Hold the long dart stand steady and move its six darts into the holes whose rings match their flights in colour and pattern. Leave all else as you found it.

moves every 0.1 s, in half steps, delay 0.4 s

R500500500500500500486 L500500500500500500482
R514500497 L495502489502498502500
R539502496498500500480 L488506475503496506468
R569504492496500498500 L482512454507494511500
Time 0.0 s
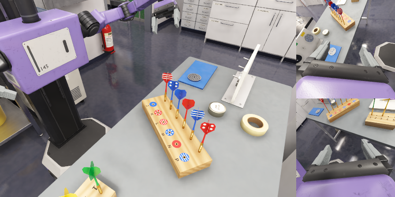C541 R413581327580557515508514401094e302599333 L520572444498558418414540531094e468580540

R597506489496500498486 L480516438507494515481
R618506489494498495500 L477518426509492515500
R630506488494498495485 L473520419509490515481
R638506487 L470520413509488515500
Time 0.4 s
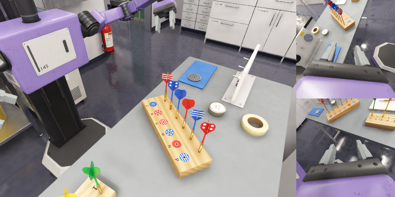C541 R418581327581557514508514401066e304595330 L518573441498559419412537530057e468578539

R640506487496500496486 L468520407509488515481
R642506487497500494500 L467522403507488515500
R642506487495500493500 L467522399507488515500
R642506487495500493500 L465522398507488515500
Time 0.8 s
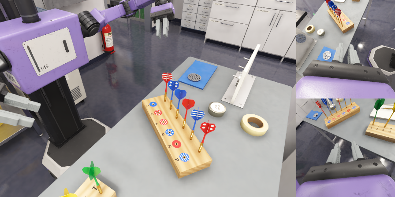C541 R437582325581557514510511401037e314581320 L514576428496563422408528527019e472571536

R642506487495500493500 L465522398507486515500
R644506487495500491500 L467522401507486515500
R644506487 L467520405507486515500
R644506487497498494500 L470518411507488515500
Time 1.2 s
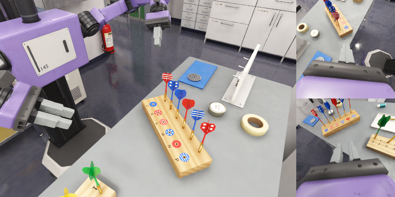C541 R457583323582556513510509401023e327569314 L510579414496566425405520523000e476565530

R644506487497498494500 L471516417505490514500
R642506487495498493500 L475514425505490514500
R642504487495500493500 L476514434503490516500
R634504488495500493500 L482510450503492512500
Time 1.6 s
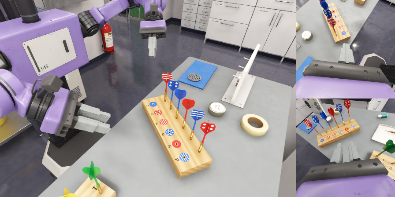C541 R480585320583554513511506401023e347559311 L504582398496569428402511516000e481555519

R622504489
R599504491494502495500
R575502493494502495500
R549500496
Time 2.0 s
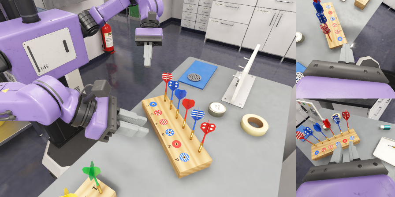C541 R503586318585552513513504401023e369557313 L500585387494571430401502511000e484549508

hold
hold
hold
hold
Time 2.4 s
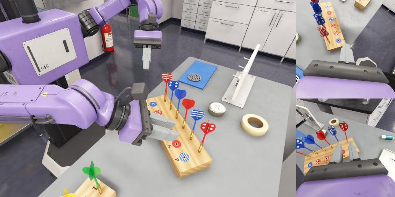C541 R518586317585551511513501401023e387561319 L499586384493571430400500510000e485548505

R502502500 L500502498
R514518501 L499518490
R528540503 L498536480
R540560506 L497556470
R548570506 L497570462
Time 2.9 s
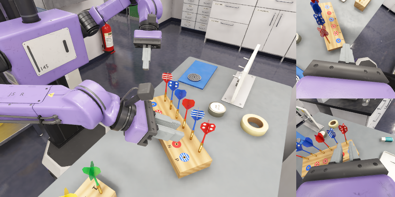C541 R520586317586550511512500401023e390562320 L499585384493571430400500510000e485548505

R547568508 L499576462
R543558508 L501576464
R530538507 L503566472
L504552478
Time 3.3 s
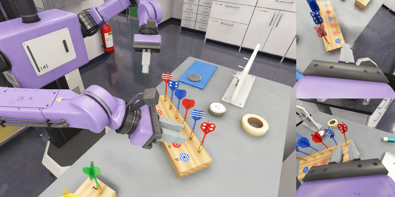C541 R525592317586550511512500401023e395566323 L499591381493571430400500510000e487549501

L503532488
R500500502
hold
hold
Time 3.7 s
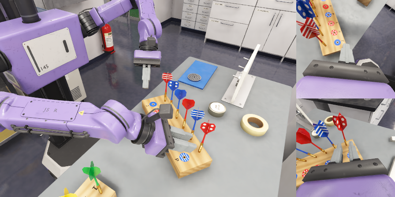C541 R531601318586550511512500401023e401571326 L499602376493571430400500510000e489551496

hold
hold
L499508488
R502500500 L498516478498500502500
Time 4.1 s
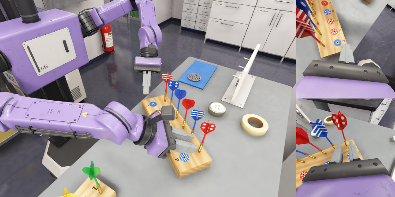C541 R531602318586550510512500401023e401572327 L499606374493571430400500510000e490552494

R514508501 L496522474
R528516503 L496524478
R540522506 L499520486
R542522506 L499518492
R536520505
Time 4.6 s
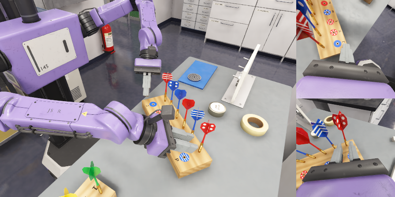C541 R532601318586550510512500401023e401572327 L499607372493571430400500510000e490553493

R526516502
R516512501 L500506498502500500500
hold
hold
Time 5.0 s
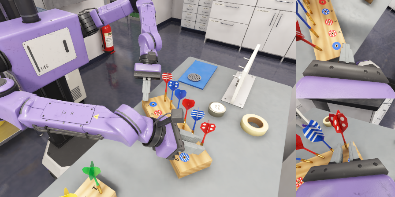C541 R538605319586550511512500401023e410576335 L499610370493570429400500510000e491554490

R502500500500500500478
hold
hold
hold
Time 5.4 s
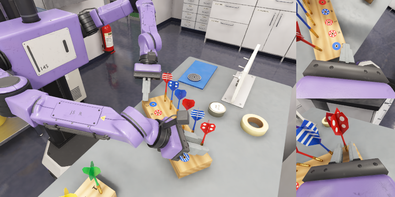C541 R540606320586550511512500401023e412578338 L499610370493570429400500510000e491554490

R500500498
R500488498
R500474498
R500456500
R498444500
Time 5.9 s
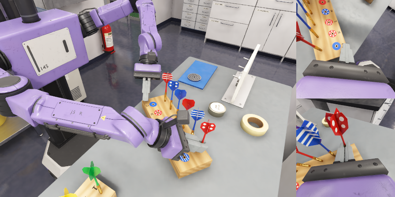C541 R540606320586550511512500401006e413578339 L499610370493570429400500510000e491554490

R486448503500498500500
R469462507500496500500
R450480518500494500500
R437492534500490500500
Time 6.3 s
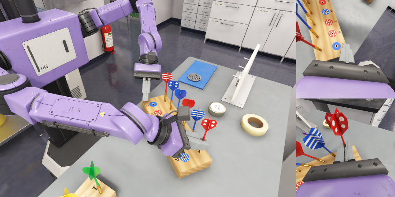C541 R540601320586550511512500401006e413575339 L499610370493570429400500510000e491554490

R429498554500488502500
R429500574502488502500
R431502592502486502500
R436502603502486500500
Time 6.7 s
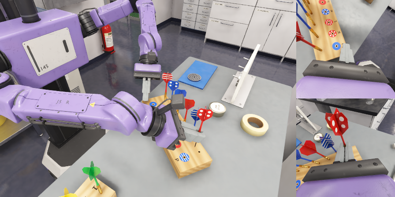C541 R534596322586550512514499401006e404570329 L499610370493570429400500510000e491554490

R442502609500486500500e455450486
R448502610500488500500
R454504602500488502500
R462508591500490502500
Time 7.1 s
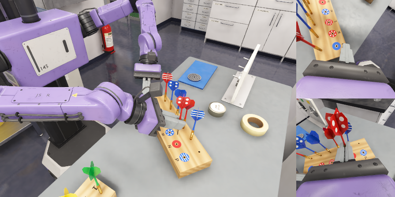C541 R523595335585550518521500402006e392564321 L499610370493570429400500510000e491554490

R471510572502492500500
R479512552502494500500
R489510531
hold
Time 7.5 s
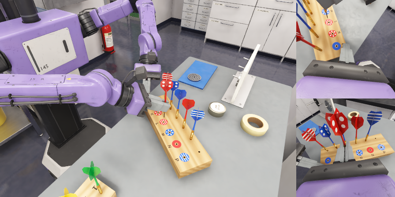C541 R515596352583550523527499404006e388556321 L499610370493570429400500510000e491554490

R500502504
hold
hold
hold
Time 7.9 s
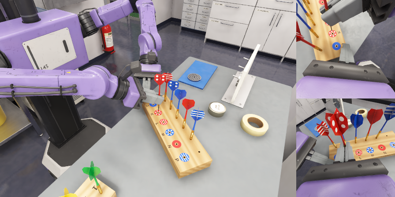C541 R512597358583550525529500404006e387553322 L499610370493570429400500510000e491554490

hold
R502500498
hold
hold
R502502500
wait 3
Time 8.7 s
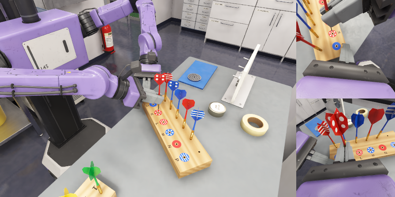C541 R512597358583550526530500404006e387553322 L499610370493570429400500510000e491554490

R500502498
R500508498
R500512498
R500516500
R500516500
R500516500
R500516500
R500516500
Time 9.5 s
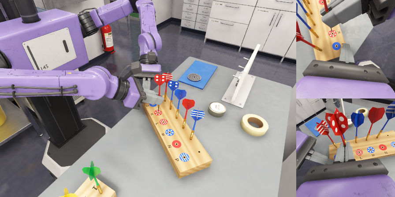C541 R512598358583550526530500404006e388554322 L499610370493570429400500510000e491554490

R500516500
R502516500
R502518500
R502518498
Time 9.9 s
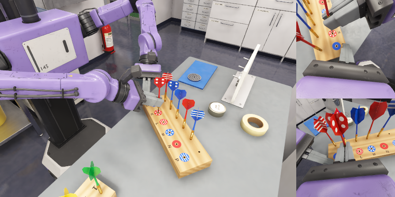C541 R512600358583550526530500404006e388554322 L499610370493570429400500510000e491554490

R500516498
R500514498
R500514500
R500514500
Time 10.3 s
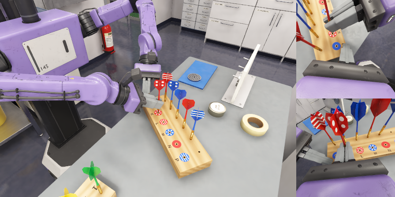C541 R512603358583550526530500404006e388555322 L499610370493570429400500510000e491554490

hold
hold
hold
R502502498500500500516
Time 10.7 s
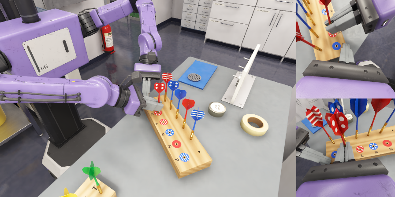C541 R512605358583550526530500404006e389555322 L499610370493570429400500510000e491554490

hold
hold
R500500500
R498500500
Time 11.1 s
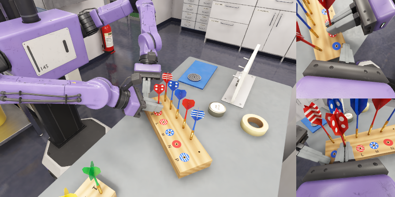C541 R512606358583550526530500404006e389555322 L499610370493570429400500510000e491554490

R488494497
R479488492
R467484485498500502500
R464488479498500504500
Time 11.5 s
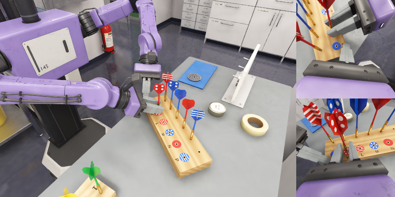C541 R512607358583550526530500404022e389555322 L499610370493570429400500510000e491554490

R477490464497500506500
R497492449
R524492430499498506500
R547492420499498508500
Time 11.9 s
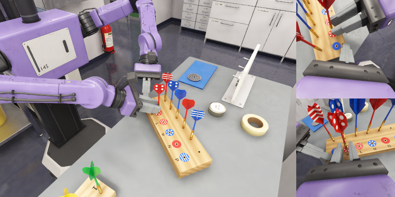C541 R508605357583550525529500404022e386554321 L499610370493570429400500510000e491554490

R566492414
R576492415497500506500
R580492417497502506500
R577492427
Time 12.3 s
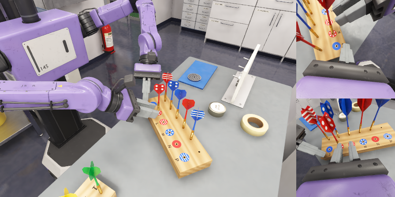C541 R508603349581553525530500405022e383558318 L499610370493570429400500510000e491554490

R564494442
R548496458498500502500
R528498474
hold
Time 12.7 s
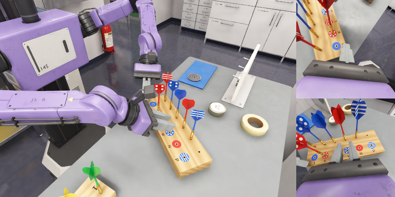C541 R520602335579556525530500405022e391566320 L499610370493570429400500510000e491554490

R507500495500502500500
hold
hold
hold
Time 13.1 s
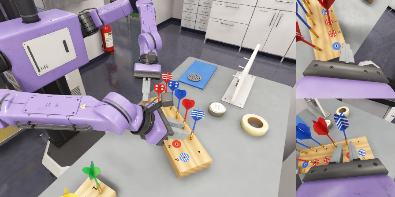C541 R527601328578557525530500405022e401570327 L499610370493570429400500510000e491554490

R514510503
R526518506
R537528511
R539530512
R533526509
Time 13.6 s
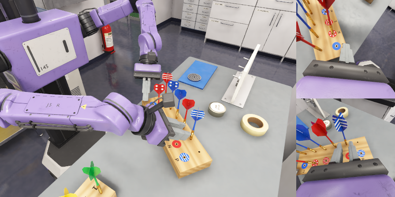C541 R528601328578557524529500404022e402571327 L499610370493570429400500510000e491554490

R526518506
R516512503
hold
hold
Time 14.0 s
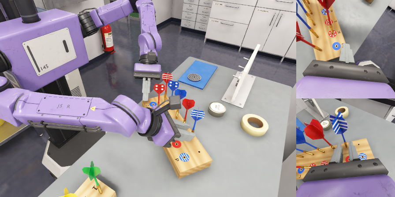C541 R532604329578557524530500405022e407573332 L499610370493570429400500510000e491554490

R502502500500500500478
hold
R500502500
hold
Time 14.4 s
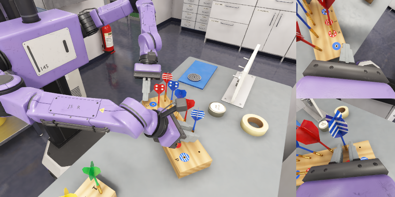C541 R535607330578557524530500404022e411575336 L499610370493570429400500510000e491554490

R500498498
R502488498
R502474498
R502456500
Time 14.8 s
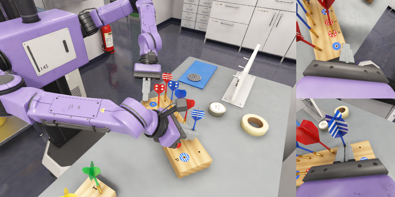C541 R535607330578557524530500404006e411575336 L499610370493570429400500510000e491554490

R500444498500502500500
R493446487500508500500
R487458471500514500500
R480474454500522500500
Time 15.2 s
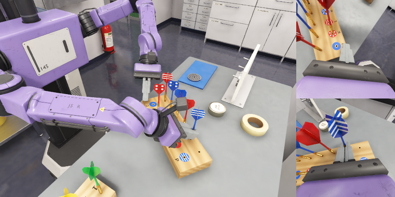C541 R536605330578557524530500404006e411575337 L499610370493570429400500510000e491554490

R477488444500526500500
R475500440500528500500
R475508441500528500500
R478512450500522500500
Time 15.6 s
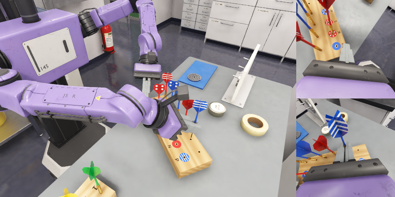C541 R535597329579557522526500404006e410570336 L499610370493570429400500510000e491554490

R483514462500518500500e479484484
R490510477
hold
hold
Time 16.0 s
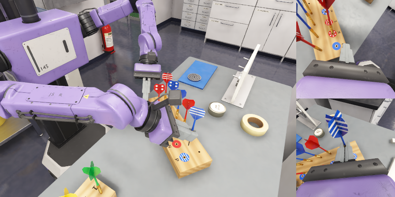C541 R530596319582557508510500400006e402566329 L499610370493570429400500510000e491554490

hold
hold
R502504498
R500508498
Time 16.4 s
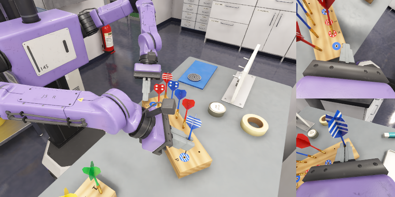C541 R528597315582557503504500400006e401565328 L499610370493570429400500510000e491554490

R500512500
R500514500
R500516500
R500518498
R500518500
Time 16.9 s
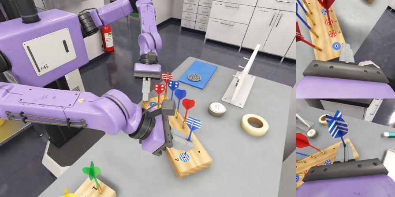C541 R528598315582557503504500400006e401565328 L499610370493570429400500510000e491554490

R502516500
R502516500
R502516500
R500516500
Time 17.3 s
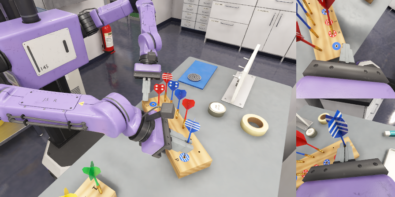C541 R528601315582557503504500400006e401566327 L499610370493570429400500510000e491554490

R500516500
R500516498
R500516498
R502516498
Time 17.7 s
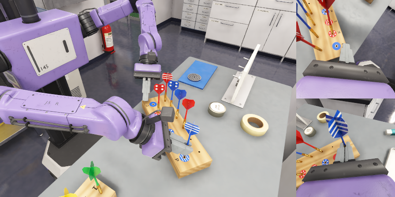C541 R528603315582557503504500400006e401567327 L499610370493570429400500510000e491554490

R502514500
hold
hold
R500502500
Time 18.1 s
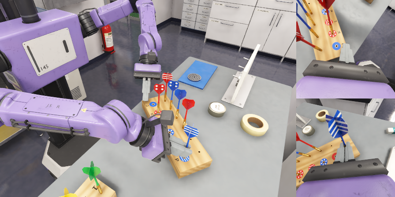C541 R528606315582557503504500400006e401568327 L499610370493570429400500510000e491554490

hold
hold
hold
R500502500500500500516
hold
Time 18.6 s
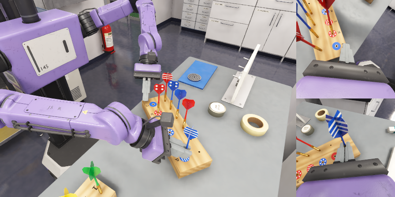C541 R528607315582557503504500400006e401569327 L499610370493570429400500510000e491554490

hold
R494496497
R484488499
R470482499500498502500
R458480500499492506500
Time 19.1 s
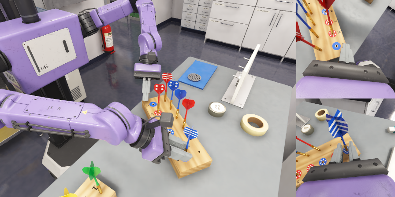C541 R528607315582557503504500400022e401569327 L499610370493570429400500510000e491554490

R459480514499484510500
R469482535499476514500
R485484559499470514500
R499486578499468516500
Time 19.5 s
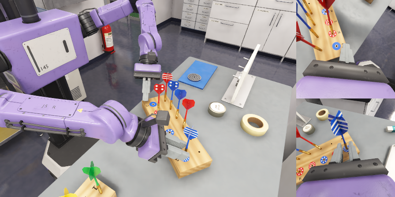C541 R525605315582557503504500400022e398567325 L499610370493570429400500510000e491554490

R508488587497466514500
R516490588497468514500
R517492578497472510500
R516496562499480508500
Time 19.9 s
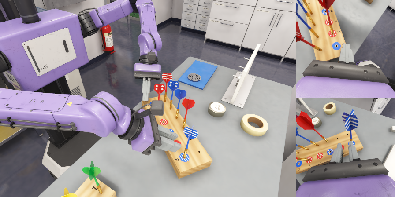C541 R521602321577563513517500401022e395565323 L499610370493570429400500510000e491554490

R512498541500486504500
hold
hold
hold
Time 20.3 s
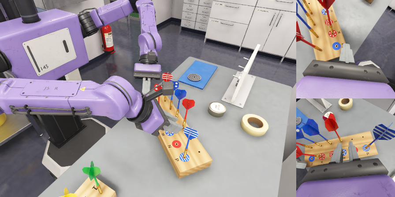C541 R523600334569568524534499406022e401564328 L499610370493570429400500510000e491554490

hold
R512512505
R523524508
R531534513
R533536511
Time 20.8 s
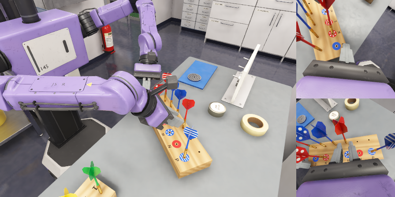C541 R524600338567569527538500407022e403564330 L499610370493570429400500510000e491554490

R529530511
R521522508
R514514505
hold
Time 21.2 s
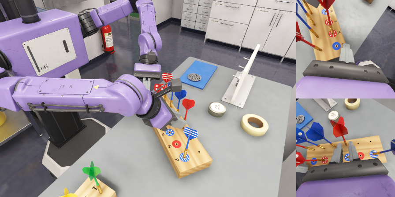C541 R527603340567569527538500407022e406566333 L499610370493570429400500510000e491554490

hold
R502502498500500502478
hold
hold
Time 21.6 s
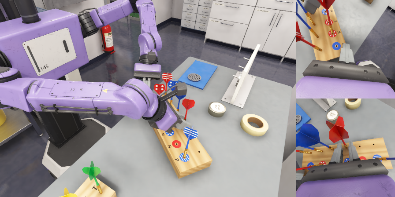C541 R530607341567569527538500407022e410569337 L499610370493570429400500510000e491554490

hold
R500498500
R500488500
R500474500
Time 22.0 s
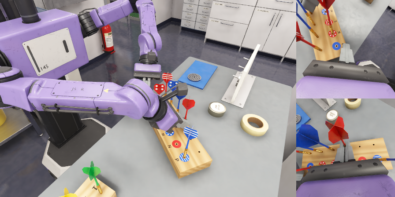C541 R531607341566570527538500407006e411570337 L499610370493570429400500510000e491554490

R500456498
R500444496
R495446486500502500500
R488460473500504500500
R480476456500508500500
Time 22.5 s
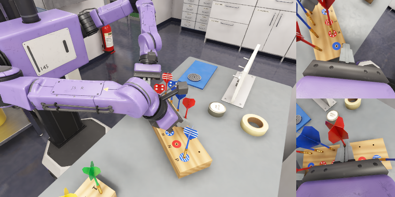C541 R530605341566570527538500407005e411569338 L499610370493570429400500510000e491554490

R475492445500510500500
R473502441500510500500
R475508441500510500500
R480510452
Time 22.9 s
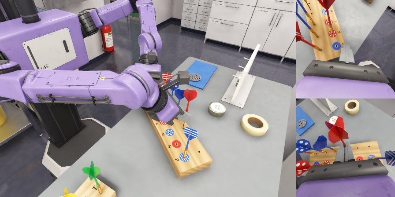C541 R529597339567570526536500407005e410565337 L499610370493570429400500510000e491554490

R485510463500506500500
R490508477
hold
hold
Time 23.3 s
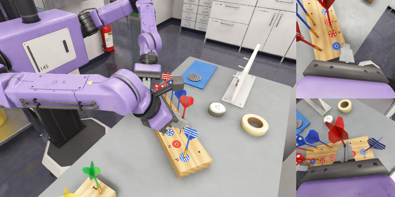C541 R526596330568570523532500405005e406564333 L499610370493570429400500510000e491554490

hold
hold
R502504500
R502508500
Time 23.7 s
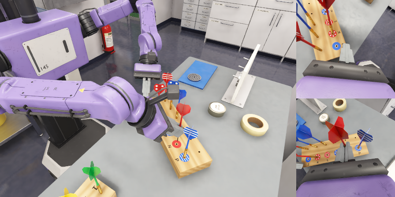C541 R523598326569569521529500404005e404565330 L499610370493570429400500510000e491554490

R502512500
R500514500
R500516500
R500518500
R500518498
R500516498
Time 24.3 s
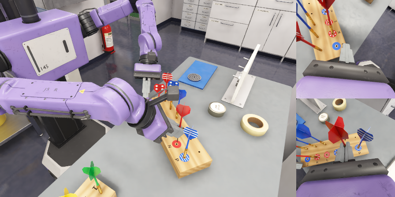C541 R524599326569570521529500404005e403565330 L499610370493570429400500510000e491554490

R500516500
R500516500e500500498
R502516500
R502516498
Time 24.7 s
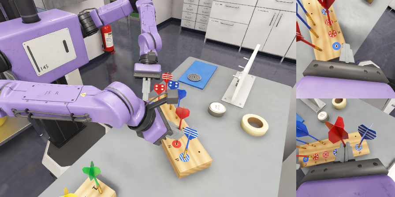C541 R523601326569570521529500404005e403566330 L499610370493570429400500510000e491554490

R502516500
R500516500
R500516500
R500514498
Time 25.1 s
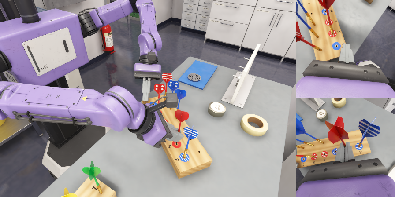C541 R523604326569570521529500404005e403567329 L499610370493570429400500510000e491554490

hold
hold
hold
R500502500500500500517
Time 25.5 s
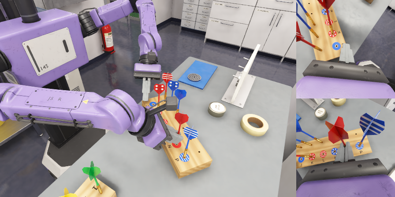C541 R523606326569570521529500404005e403567329 L499610370493570429400500510000e491554490

hold
hold
hold
R500498500
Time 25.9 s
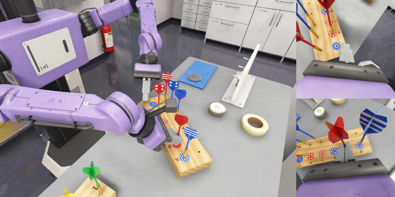C541 R523607326569569521529500404005e403568329 L499610370493570429400500510000e491554490

R492490497
R483482492500502500500
R471482487500510500500
R465486483500520502500
R471492471500530502500
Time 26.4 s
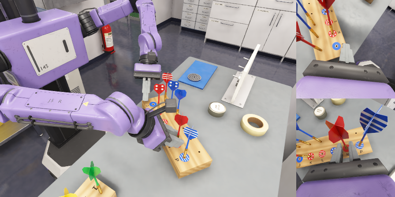C541 R523607326569569521529500404022e403568329 L499610370493570429400500510000e491554490

R482498458500540502478
R495506443500544502500
R508510436500548502500
R518510435500546502500
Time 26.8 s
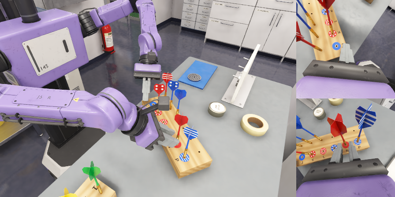C541 R519604324570570516523500403022e398565325 L499610370493570429400500510000e491554490

R524510440500544502500
R526506454500536500500
R529506471500528500500
R530512483
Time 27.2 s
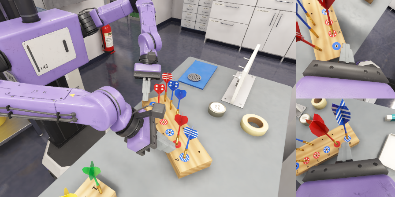C541 R518605315571570499499500400000e395560325 L499610370493570429400500510000e491554490

R533520489
R529524493
R525524494
R516520497
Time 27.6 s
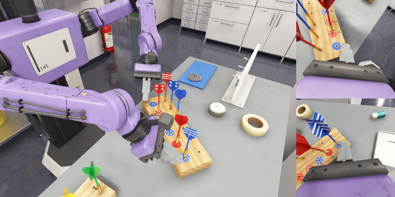C541 R522606308569571485479500402000e402560330 L499610370493570429400500510000e491554490

R510516497 L500504500
R504512498 L500494504
L501482506500498500500
L503474508498492500500
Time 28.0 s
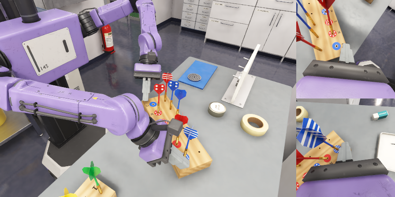C541 R527610307569571485478500402000e407565334 L499610370493570429400500510000e491554490

L505472507494482499500
L508480505490470499500e477454514
L510482503488462499522e467434505
L512486503486458499500
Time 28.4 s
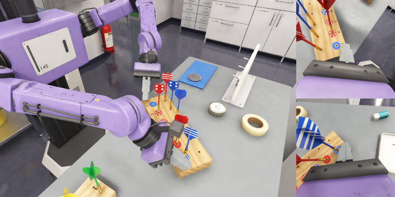C541 R527610307569570484478500402000e407566334 L499609370493570429400500509000e491554490

L512488503486458499500e448410481
L512492505486458499500e454426480
L512494505486460499500e475464490
L514496503486458497500e502504502
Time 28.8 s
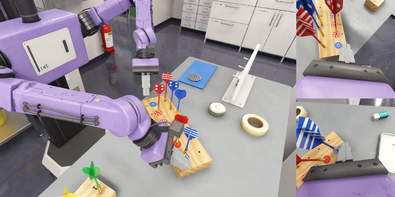C541 R527610307569570484478500402000e407566334 L500605371506567426400500493015e488548492

L516496501484456495500e520528504
L520494500485454493500
L520492500483452492500
L520494500485452491500
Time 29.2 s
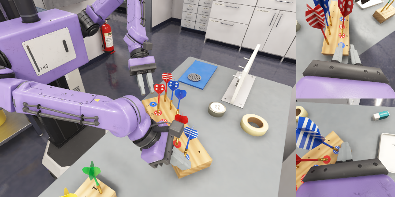C541 R527610307569570484478500402000e407566334 L502604372523561424404500471022e481536490

L518498502485452491500
L518500502487452489500
L516500501487454489500
L518500502489454487500
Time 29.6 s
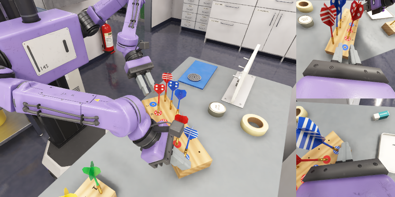C541 R527610307569570484478500402000e407566334 L504603373544554428415500448022e484540489

L518502504489454487500
L516502503491452485500
L516502503491452485500
L514502503493454485500
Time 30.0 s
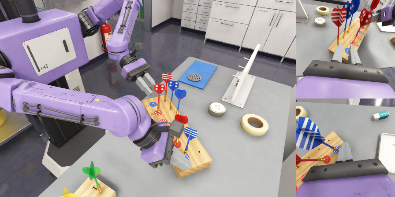C541 R527610307569570484478500402000e407566334 L507603373565545439431500427022e484539482

L512502503493458485500
L510502503495464488500
L506502503497472490500
L504502502499480494500
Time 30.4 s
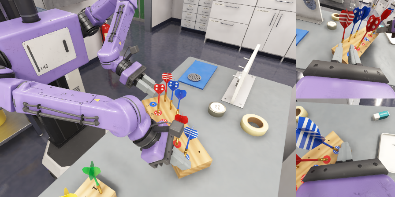C541 R527610307569570484478500402000e407566334 L510603374582537455452500412022e481537469

hold
hold
hold
hold
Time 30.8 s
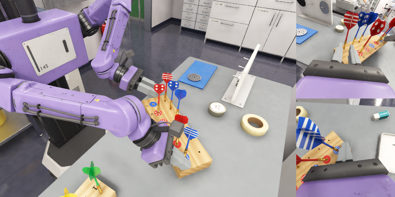C541 R527610307569570484478500402000e407566334 L511603374591530471470500405022e476536457

L502500498
hold
L504500496
L504502496
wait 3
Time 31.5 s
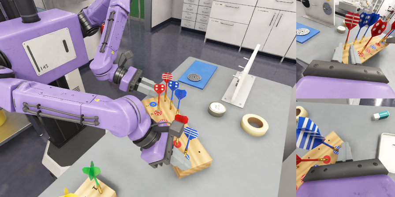C541 R527610307569570484478500402000e407566334 L511603375592529474473500404022e474536454

L516506495
L531512491
L543516488
L545516488
L539514490500500500500
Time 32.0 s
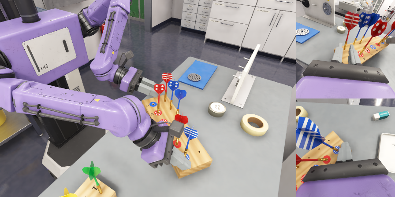C541 R527610307569570484478500402000e407566334 L511603374592529474473500404022e475537454

L531510491
hold
hold
hold
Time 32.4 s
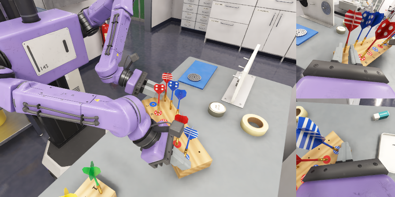C541 R527610307569570484478500402000e407566334 L518605373592529474473500404022e477540454

L502502500500500500478
hold
hold
hold
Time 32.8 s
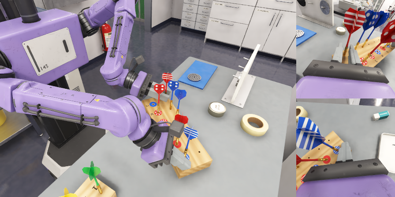C541 R527610307569570484478500402000e407566334 L520606372592529474473500404022e478541453

L502498498
L502488498
L502474498
L500456498
L498446498
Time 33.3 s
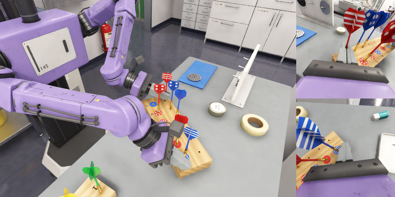C541 R527610307569570484478500402000e407566334 L521606372592529474473500404006e478541454

L487448493500498500500
L471460487500496502500
L454476478500494502500
L444490471502492502500
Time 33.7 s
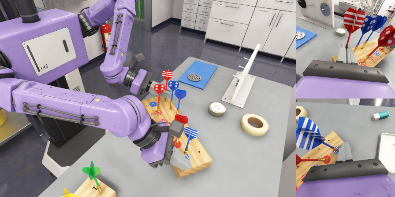C541 R527610307569570484478500402000e407566334 L521601372592529474473500404006e477539456

L441500460502492500500
L442504451502490500500
L451508441500490502500
L462508434500490502500
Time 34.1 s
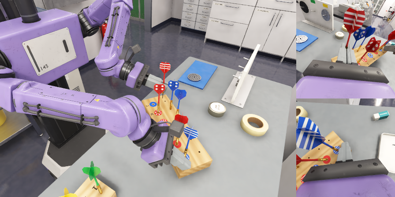C541 R527610307569570484478500402000e407566334 L517595371592529476475499403006e475536455

L480506432500490502500
L498504432500490500500
L522500438500492498500
L541500446500492498500
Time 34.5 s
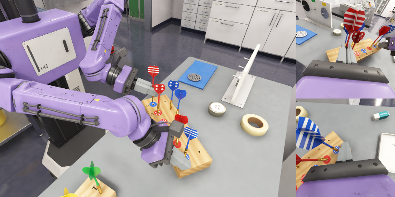C541 R527610307569570484478500402000e407566334 L507595362594530482481500402006e468538443

L556500459498494498500
L561502469498494498500
L556506481
L545508488500498498500
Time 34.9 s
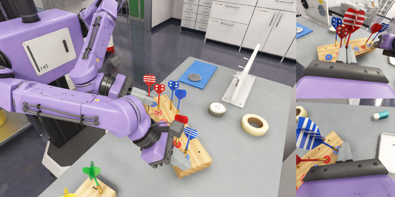C541 R527610307569570484478500402000e407566334 L506596353594530487486500401006e464543435

L529506495
L516504497
hold
hold
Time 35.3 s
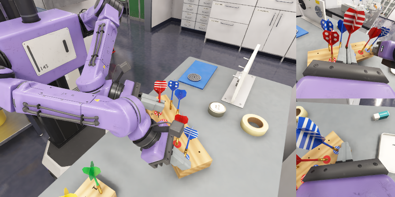C541 R527610307569570484478500402000e407566334 L514596347595530490490500400006e464549430

hold
hold
hold
L500502500
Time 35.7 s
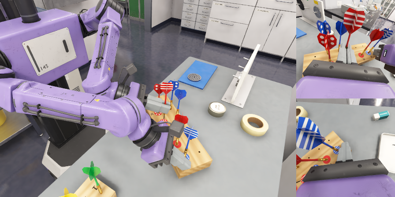C541 R527610307569570484478500402000e407566334 L518597347595529491490500400006e465551430

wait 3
L500504498
L500508498
L500512498
L502514498
L502516498
L502516498
L500518498
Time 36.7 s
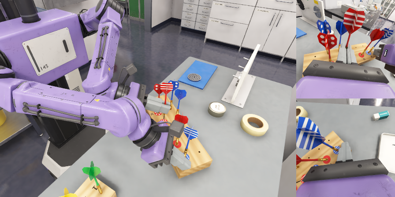C541 R527610307569570484478500402000e407566334 L518597347595529491490500400006e465551430

L502516500
L502516500
L502516500
L500518498
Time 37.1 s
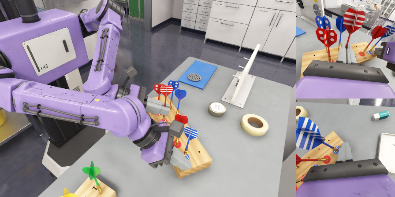C541 R527610307569570484478500402000e407566334 L518599347595529491490500400006e465552429

L500518498
L500518498
L502516498
L502516498
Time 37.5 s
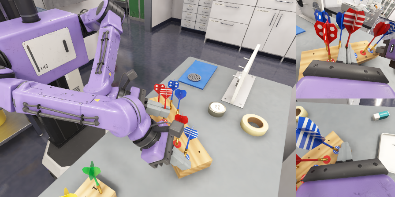C541 R527610307569570484478500402000e407566334 L518602347595529491490500400006e465554429

L502516498
L500514500
hold
L500506500
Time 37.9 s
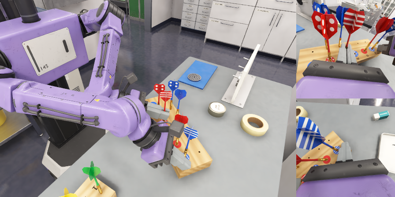C541 R527610307569570484478500402000e407566334 L518604347595529491490500400006e465555428

L500506500502498502500
R502502498500500500500 L502502498500500502500
hold
L500502498500500500500
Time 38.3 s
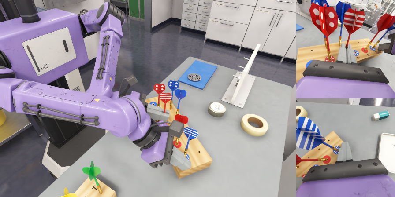C541 R527610307569570484478500402000e407566334 L518606347595528491490500400006e465556428

hold
L500502500
hold
L500502500500500502516
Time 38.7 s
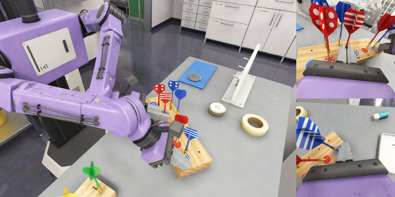C541 R527610307570570484478500402000e407566334 L518606346595529491490499400006e465556428

R500504500
R500506500 L494500501
L482494502
L463490505500504500500
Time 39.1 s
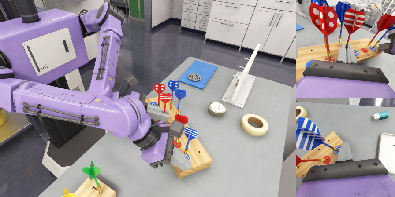C541 R527610307569570484478500402000e407566334 L518606346595528491491500400006e465556428

L449486505502510500500
L443486513502520500500
L444490523500528500500
L455492536500536500500
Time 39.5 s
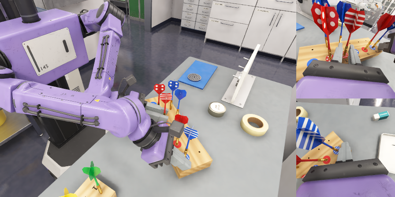C541 R527610307570570484478500402000e407566334 L516606347595529491491499400022e465555428

L470494545500542500500
L489496555500546502500
L508498561500548502500
L527500561500548502500
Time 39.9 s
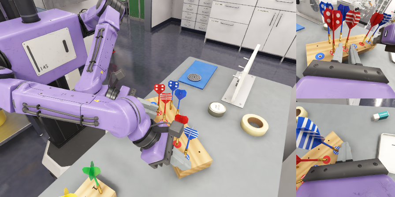C541 R527610307570570484478500402000e407566334 L506603350593529478477500403022e467547434

L539502558500546500500
L546504548500544500500
L551506539500540500500
L548506524500532500500
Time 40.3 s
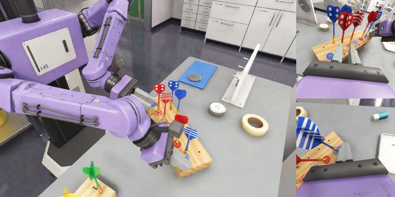C541 R527610307570570484478500402000e407566334 L505603358586529458456500410022e473541447

L541504512500524500500
L530504505500516500500
hold
hold
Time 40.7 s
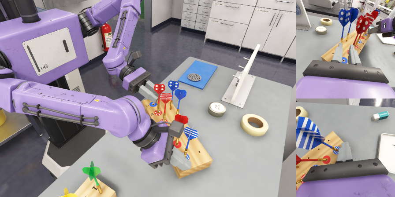C541 R527610307570570484478500402000e407566334 L513603366572529437434500425022e485543471

hold
hold
L513504487
L524510476
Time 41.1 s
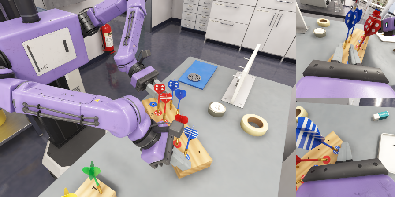C541 R527610307570570484478500402000e407565334 L517603367568529432429500429022e487545475

L533514467
L533514467
L529512472
L522510480
L513506487
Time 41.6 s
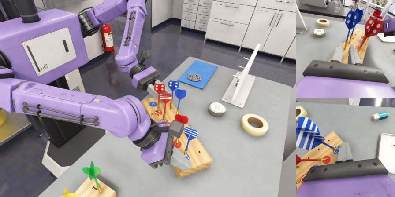C541 R527610307570570484478500402000e407566334 L518604365567529432429500429022e487546475

hold
hold
L500502500500500500478
hold
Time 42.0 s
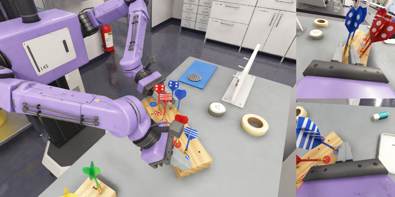C541 R527610307570570484478500402000e407565334 L523606360567529432429500429022e488549470

hold
hold
L502498498
L502488498e494486499
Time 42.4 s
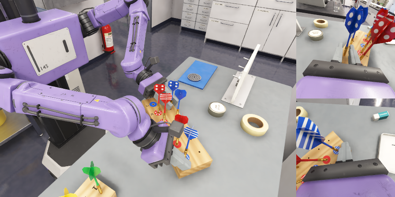C541 R527610307570570484478500402000e407566334 L524606360568529432429500429006e488549470

L502474498
L500456500
L498444502
L489442515500498500500
L475444528500494500500
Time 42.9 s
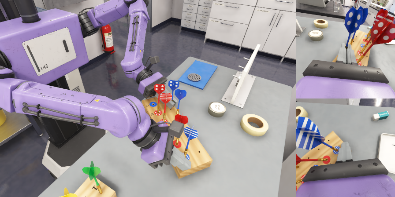C541 R527610307570570484478500402000e407566334 L524605360568529432429500429006e488549470

L460454541500488500500
L448464543500484500500
L439478535502480500500
L432488520502478500500
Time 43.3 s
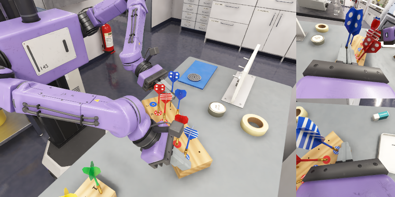C541 R527610307570570484478500402000e407565334 L523597361568529432429500429006e486544472

L430498496502476500500
L436506474500474500500
L448514451500472500500
L464518432500472500500e451502377
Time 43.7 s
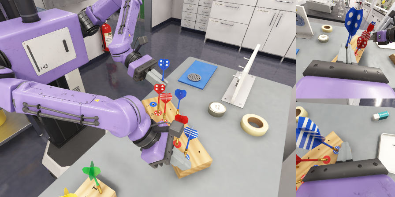C541 R527610307570570484478500402000e407565334 L515591367573529438435500424006e482537476

L481522420500472500500
L498522411500472500500
L516520409500472500500
L534516411500472500500
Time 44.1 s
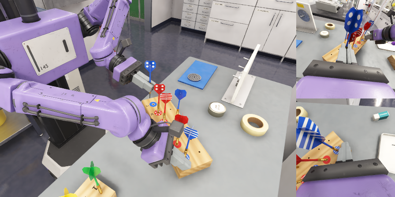C541 R527610307570570484478500402000e407565334 L505592363581529449447500415006e476533464

L550510418498474498500
L559506427498476498500
L566504442498478498500
L568502456500480500500
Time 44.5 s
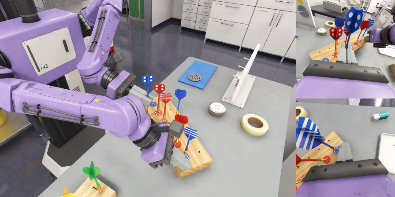C541 R527610307570570484478500402000e407565334 L505595350588529463462500408006e469537444

L563504474500484500500
L553506487500488502500
L537506495500492500500
hold
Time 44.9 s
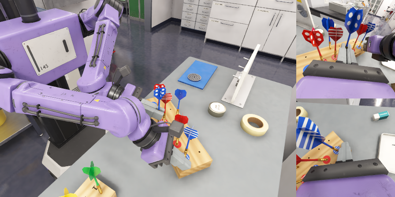C541 R527610307570570484478500402000e407565334 L514596338593529476475500403006e464548431

hold
hold
hold
hold
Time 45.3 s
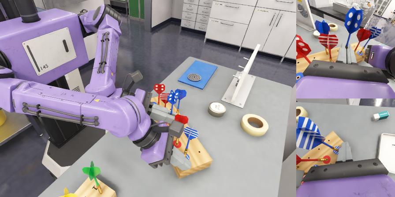C541 R527610307570570484478500402000e407565334 L521597336594529483482500402006e462557425

L500506498
L500512498
L498516498
L500516498
L500516500
L502516500
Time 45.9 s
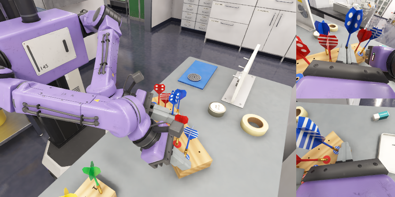C541 R527610307570570484478500402000e407565334 L522597336594529483482500402006e462558425

L500516500
L502516500
L500516498
L502516498
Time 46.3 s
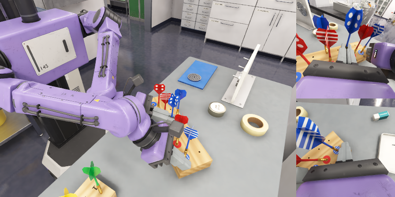C541 R527610307570570484478500402000e407565334 L522600335594529483482500402006e462559424

L500518498
L502518500
L500516500
L502516500
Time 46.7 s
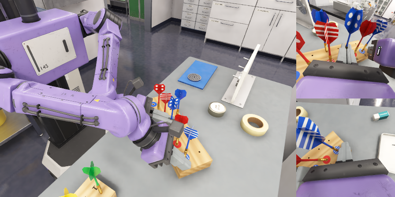C541 R527610307570570484478500402000e407565334 L522602335594529483482500402006e462560424

L500516500
hold
L500508500
hold
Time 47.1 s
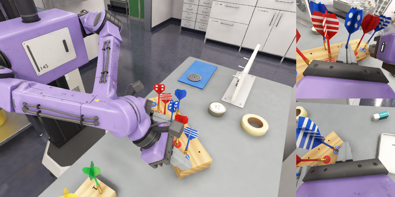C541 R527610307570570484478500402000e407565334 L522605335594529483482500402006e462562424

hold
L502504500500500502516
R500508500 L500504500
L490500501
L476494504502502500500
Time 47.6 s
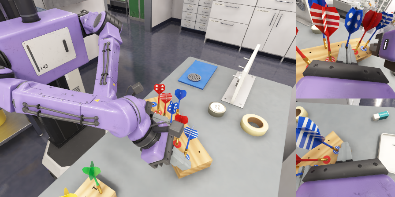C541 R527610307570570484478500402000e407565334 L522606336594529483482500402006e462562423

L459490506502508502500
L449488509501516506500
R502508500 L444488515503524510500
L444488523503530512500
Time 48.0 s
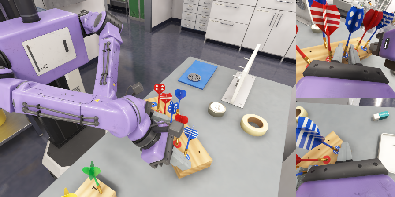C541 R527610307570570484478500402000e407565334 L521606336594529483482499402022e462562424

L447490531505538514500
L452490538507542517500
L460492545508546517500
L465492551508546517500
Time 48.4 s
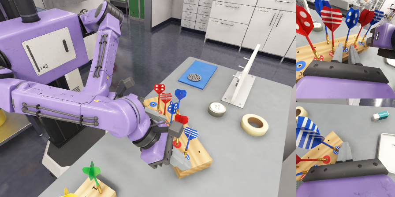C541 R527610307570570484478500402000e407565334 L512604338590533473471500404022e465552430

L473494556510546517500
L481494556511546515500e549478619
L489496557513546515500
L497496556513546515500
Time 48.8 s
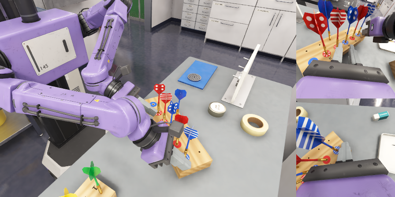C541 R527610307570570484478500402000e407565334 L505603344580541457452500412022e472545440

L507498553513546513500
L516498548513548513500
L526500541515548511500
L535498535515548509500
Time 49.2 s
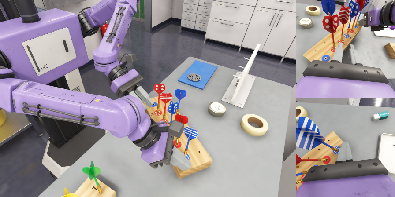C541 R527610307570570484478500402000e407566334 L502602353564550441432501427022e480541459

L544498528515548509500
L548496520515546507500
L553496511515546507500
L556496503516546505500
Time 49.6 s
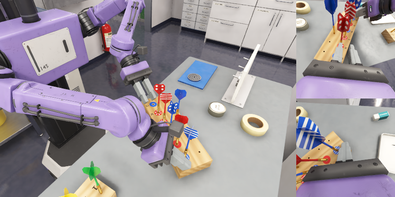C541 R527610307570570484478500402000e407566334 L504601361543559432415501447022e486543476

L555496495516548505500
L553498487516548503500
L550498480514548503500
L547498474514546501500
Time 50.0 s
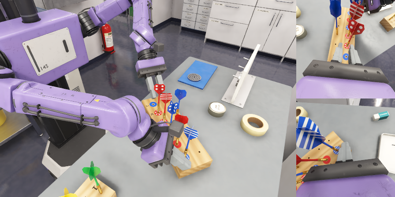C541 R527610307570570484478500402000e407566334 L513601364521567429404501472022e488547484

L541498472512542501500
L535496471512536499500
L526498474508528499500
L520498480506520499500
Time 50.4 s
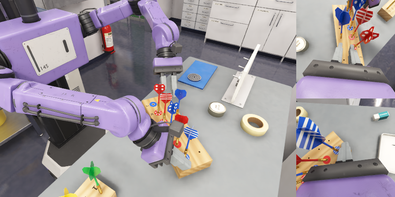C541 R527610307570570484478500402000e407566334 L520600362504573432400500495022e491554480

hold
hold
hold
hold
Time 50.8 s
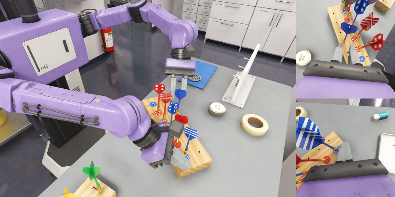C541 R527610307570570484478500402000e407566334 L526600358490577437401500516022e491560466

hold
L501514488
L500526478
L497538470
L497538468
L496534474
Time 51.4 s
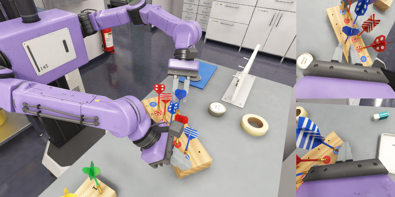C541 R527610307570570484478500402000e407566334 L527599357489578438402500518022e491560464

L500526480
L499516488
hold
hold
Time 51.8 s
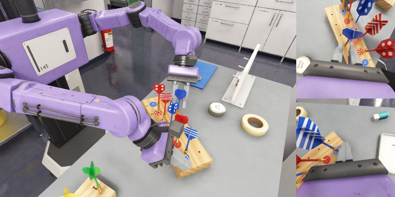C541 R527610307570570484478500402000e407566334 L526604354489578438402500518022e490562460

L502500498500500500478
hold
hold
hold
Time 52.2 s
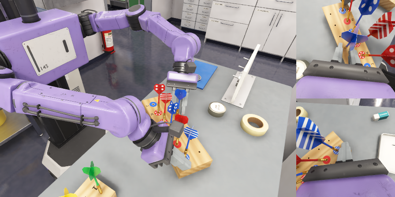C541 R527610307570570484478500402000e407566334 L526607351489578438402500518022e490564457

L500500500
L500490500
L502474500
L502456500
L500444502
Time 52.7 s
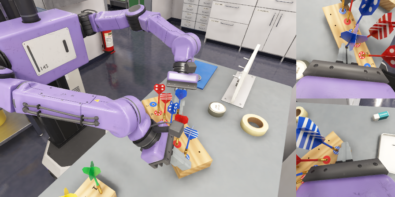C541 R527610307570570484478500402000e407566334 L526607351489578438402500518006e490564457

L491446513
L483456529
L472472546
L461484555
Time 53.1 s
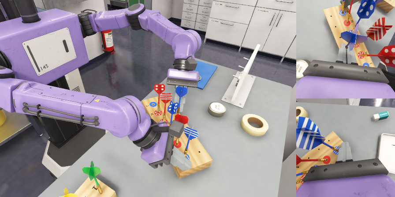C541 R527610307570570484478500402000e407566334 L526604351489578438402500518006e489563457

L449496558
L441506557e506476585
L433510550
L434514540
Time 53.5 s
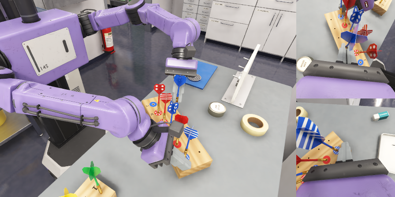C541 R527610307570570484478500402000e407566334 L524596355489578438402500517006e490558462

L441514529
L454514518
L473510510
hold
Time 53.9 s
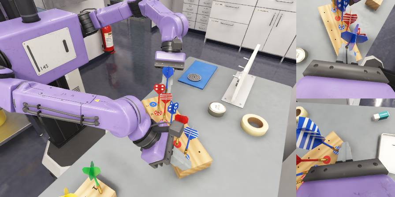C541 R527610307570570484478500402000e407566334 L515596364489577438401500517006e491555476

hold
hold
hold
L500506498
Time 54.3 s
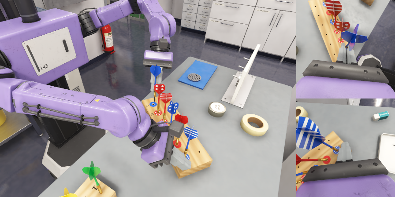C541 R527610307570570484478500402000e407566334 L507598368489578438402500517006e491553483

L500510500
L500514500
L502516500
L502516498
L502516498
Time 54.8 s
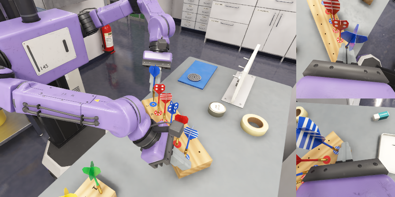C541 R527610307570570484478500402000e407565334 L506598368489578438402500518006e491554483

L500516498
L500516498
L500516500
L502516500
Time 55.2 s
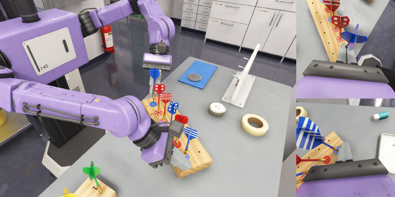C541 R527610307570570484478500402000e407565334 L506601368489578438402500518006e492555483

L502518500
L502518498
L502516498
L502516498
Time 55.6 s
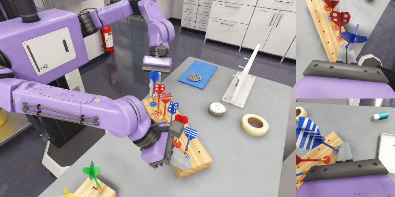C541 R527610307570570484478500402000e407565334 L506603368489578438402500518006e492555483

L500516500
hold
L500508500
L502504498
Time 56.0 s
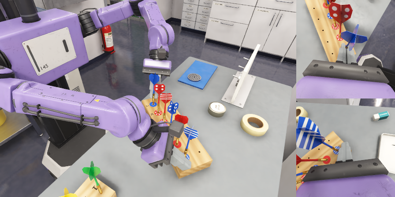C541 R527610307570570484478500402000e407565334 L506606368489578438402500518006e492556483

hold
hold
L502504498500500500516
hold
hold
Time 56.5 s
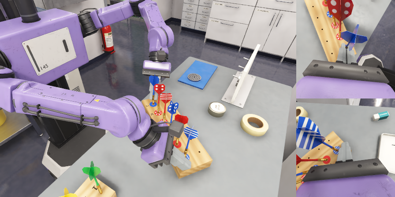C541 R527610307570570484478500402000e407565334 L506607368489578438402500518006e492557483

hold
hold
L502492504
L503482512
R498500500 L506464527502496500500
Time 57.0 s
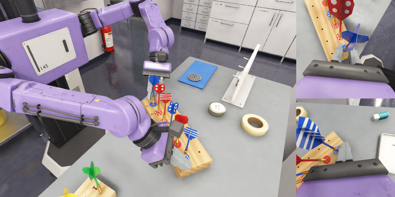C541 R527610307570570484478500402000e407565334 L506608368489578438402500518022e493557483

R494488501 L506450539502492500500
R482468498502502502500 L508434547502484500500
R466446497502506504500 L508420549502480498500
R448430493502510504500 L506410549504474498500
R437420490501514506500 L504406545504474498528
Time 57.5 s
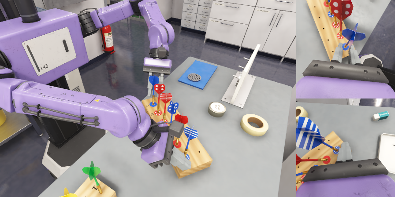C541 R527610307569570484478500402000e407565334 L507603372490578438401500516022e492555487

R429416487501516508500 L506410539504472500500
R427414485503516510540 L505418531504474500540
R427416485503516510540 L506432525504478500540
R431424488503516508540 L504448518502484500524
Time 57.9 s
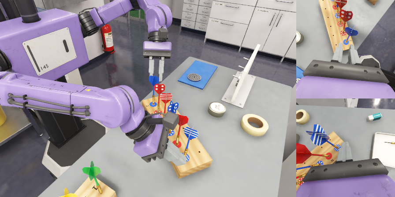C541 R522602306568571482475500403000e403559331 L508592378497579438400500505022e489551493

R443438489503514506540 L503466510502490500500
R457454492501510506540 L501482506
R474470494502506504522
hold
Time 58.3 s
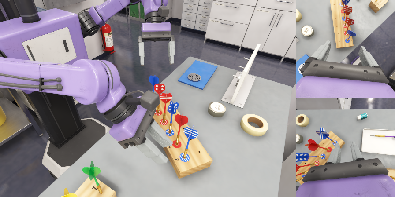C541 R510588304563575477466500406043e394548329 L509579383505580440400500491094e486545497

hold
hold
hold
hold
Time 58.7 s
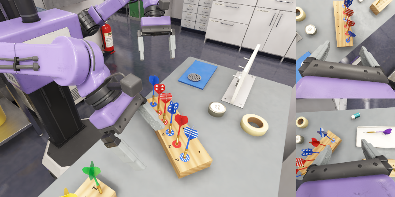C541 R503581303560576475461500408094e388542328 L509576385507580441401500488094e484543498

hold
R498500502
hold
L498498500
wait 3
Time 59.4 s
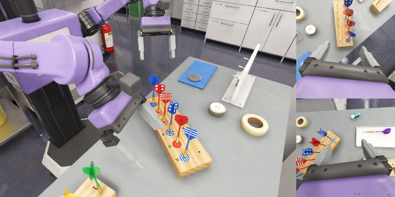C541 R503581303559577475461500408094e388542329 L509576385507580441401500488094e484543498

hold
hold
hold
hold
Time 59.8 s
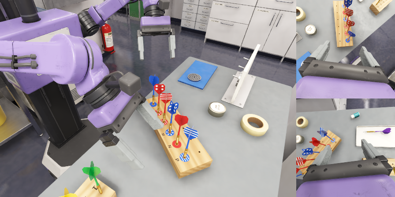C541 R503581303559577475461500408094e387542328 L509575385507580441401500488094e484543498

hold
hold
hold
hold
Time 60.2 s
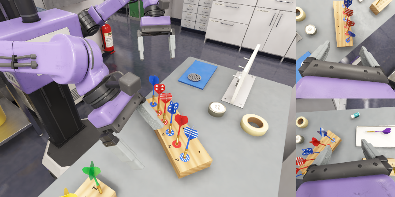C541 R503581303559577475461500408094e387542328 L509575385507580441401500488094e484543498

done
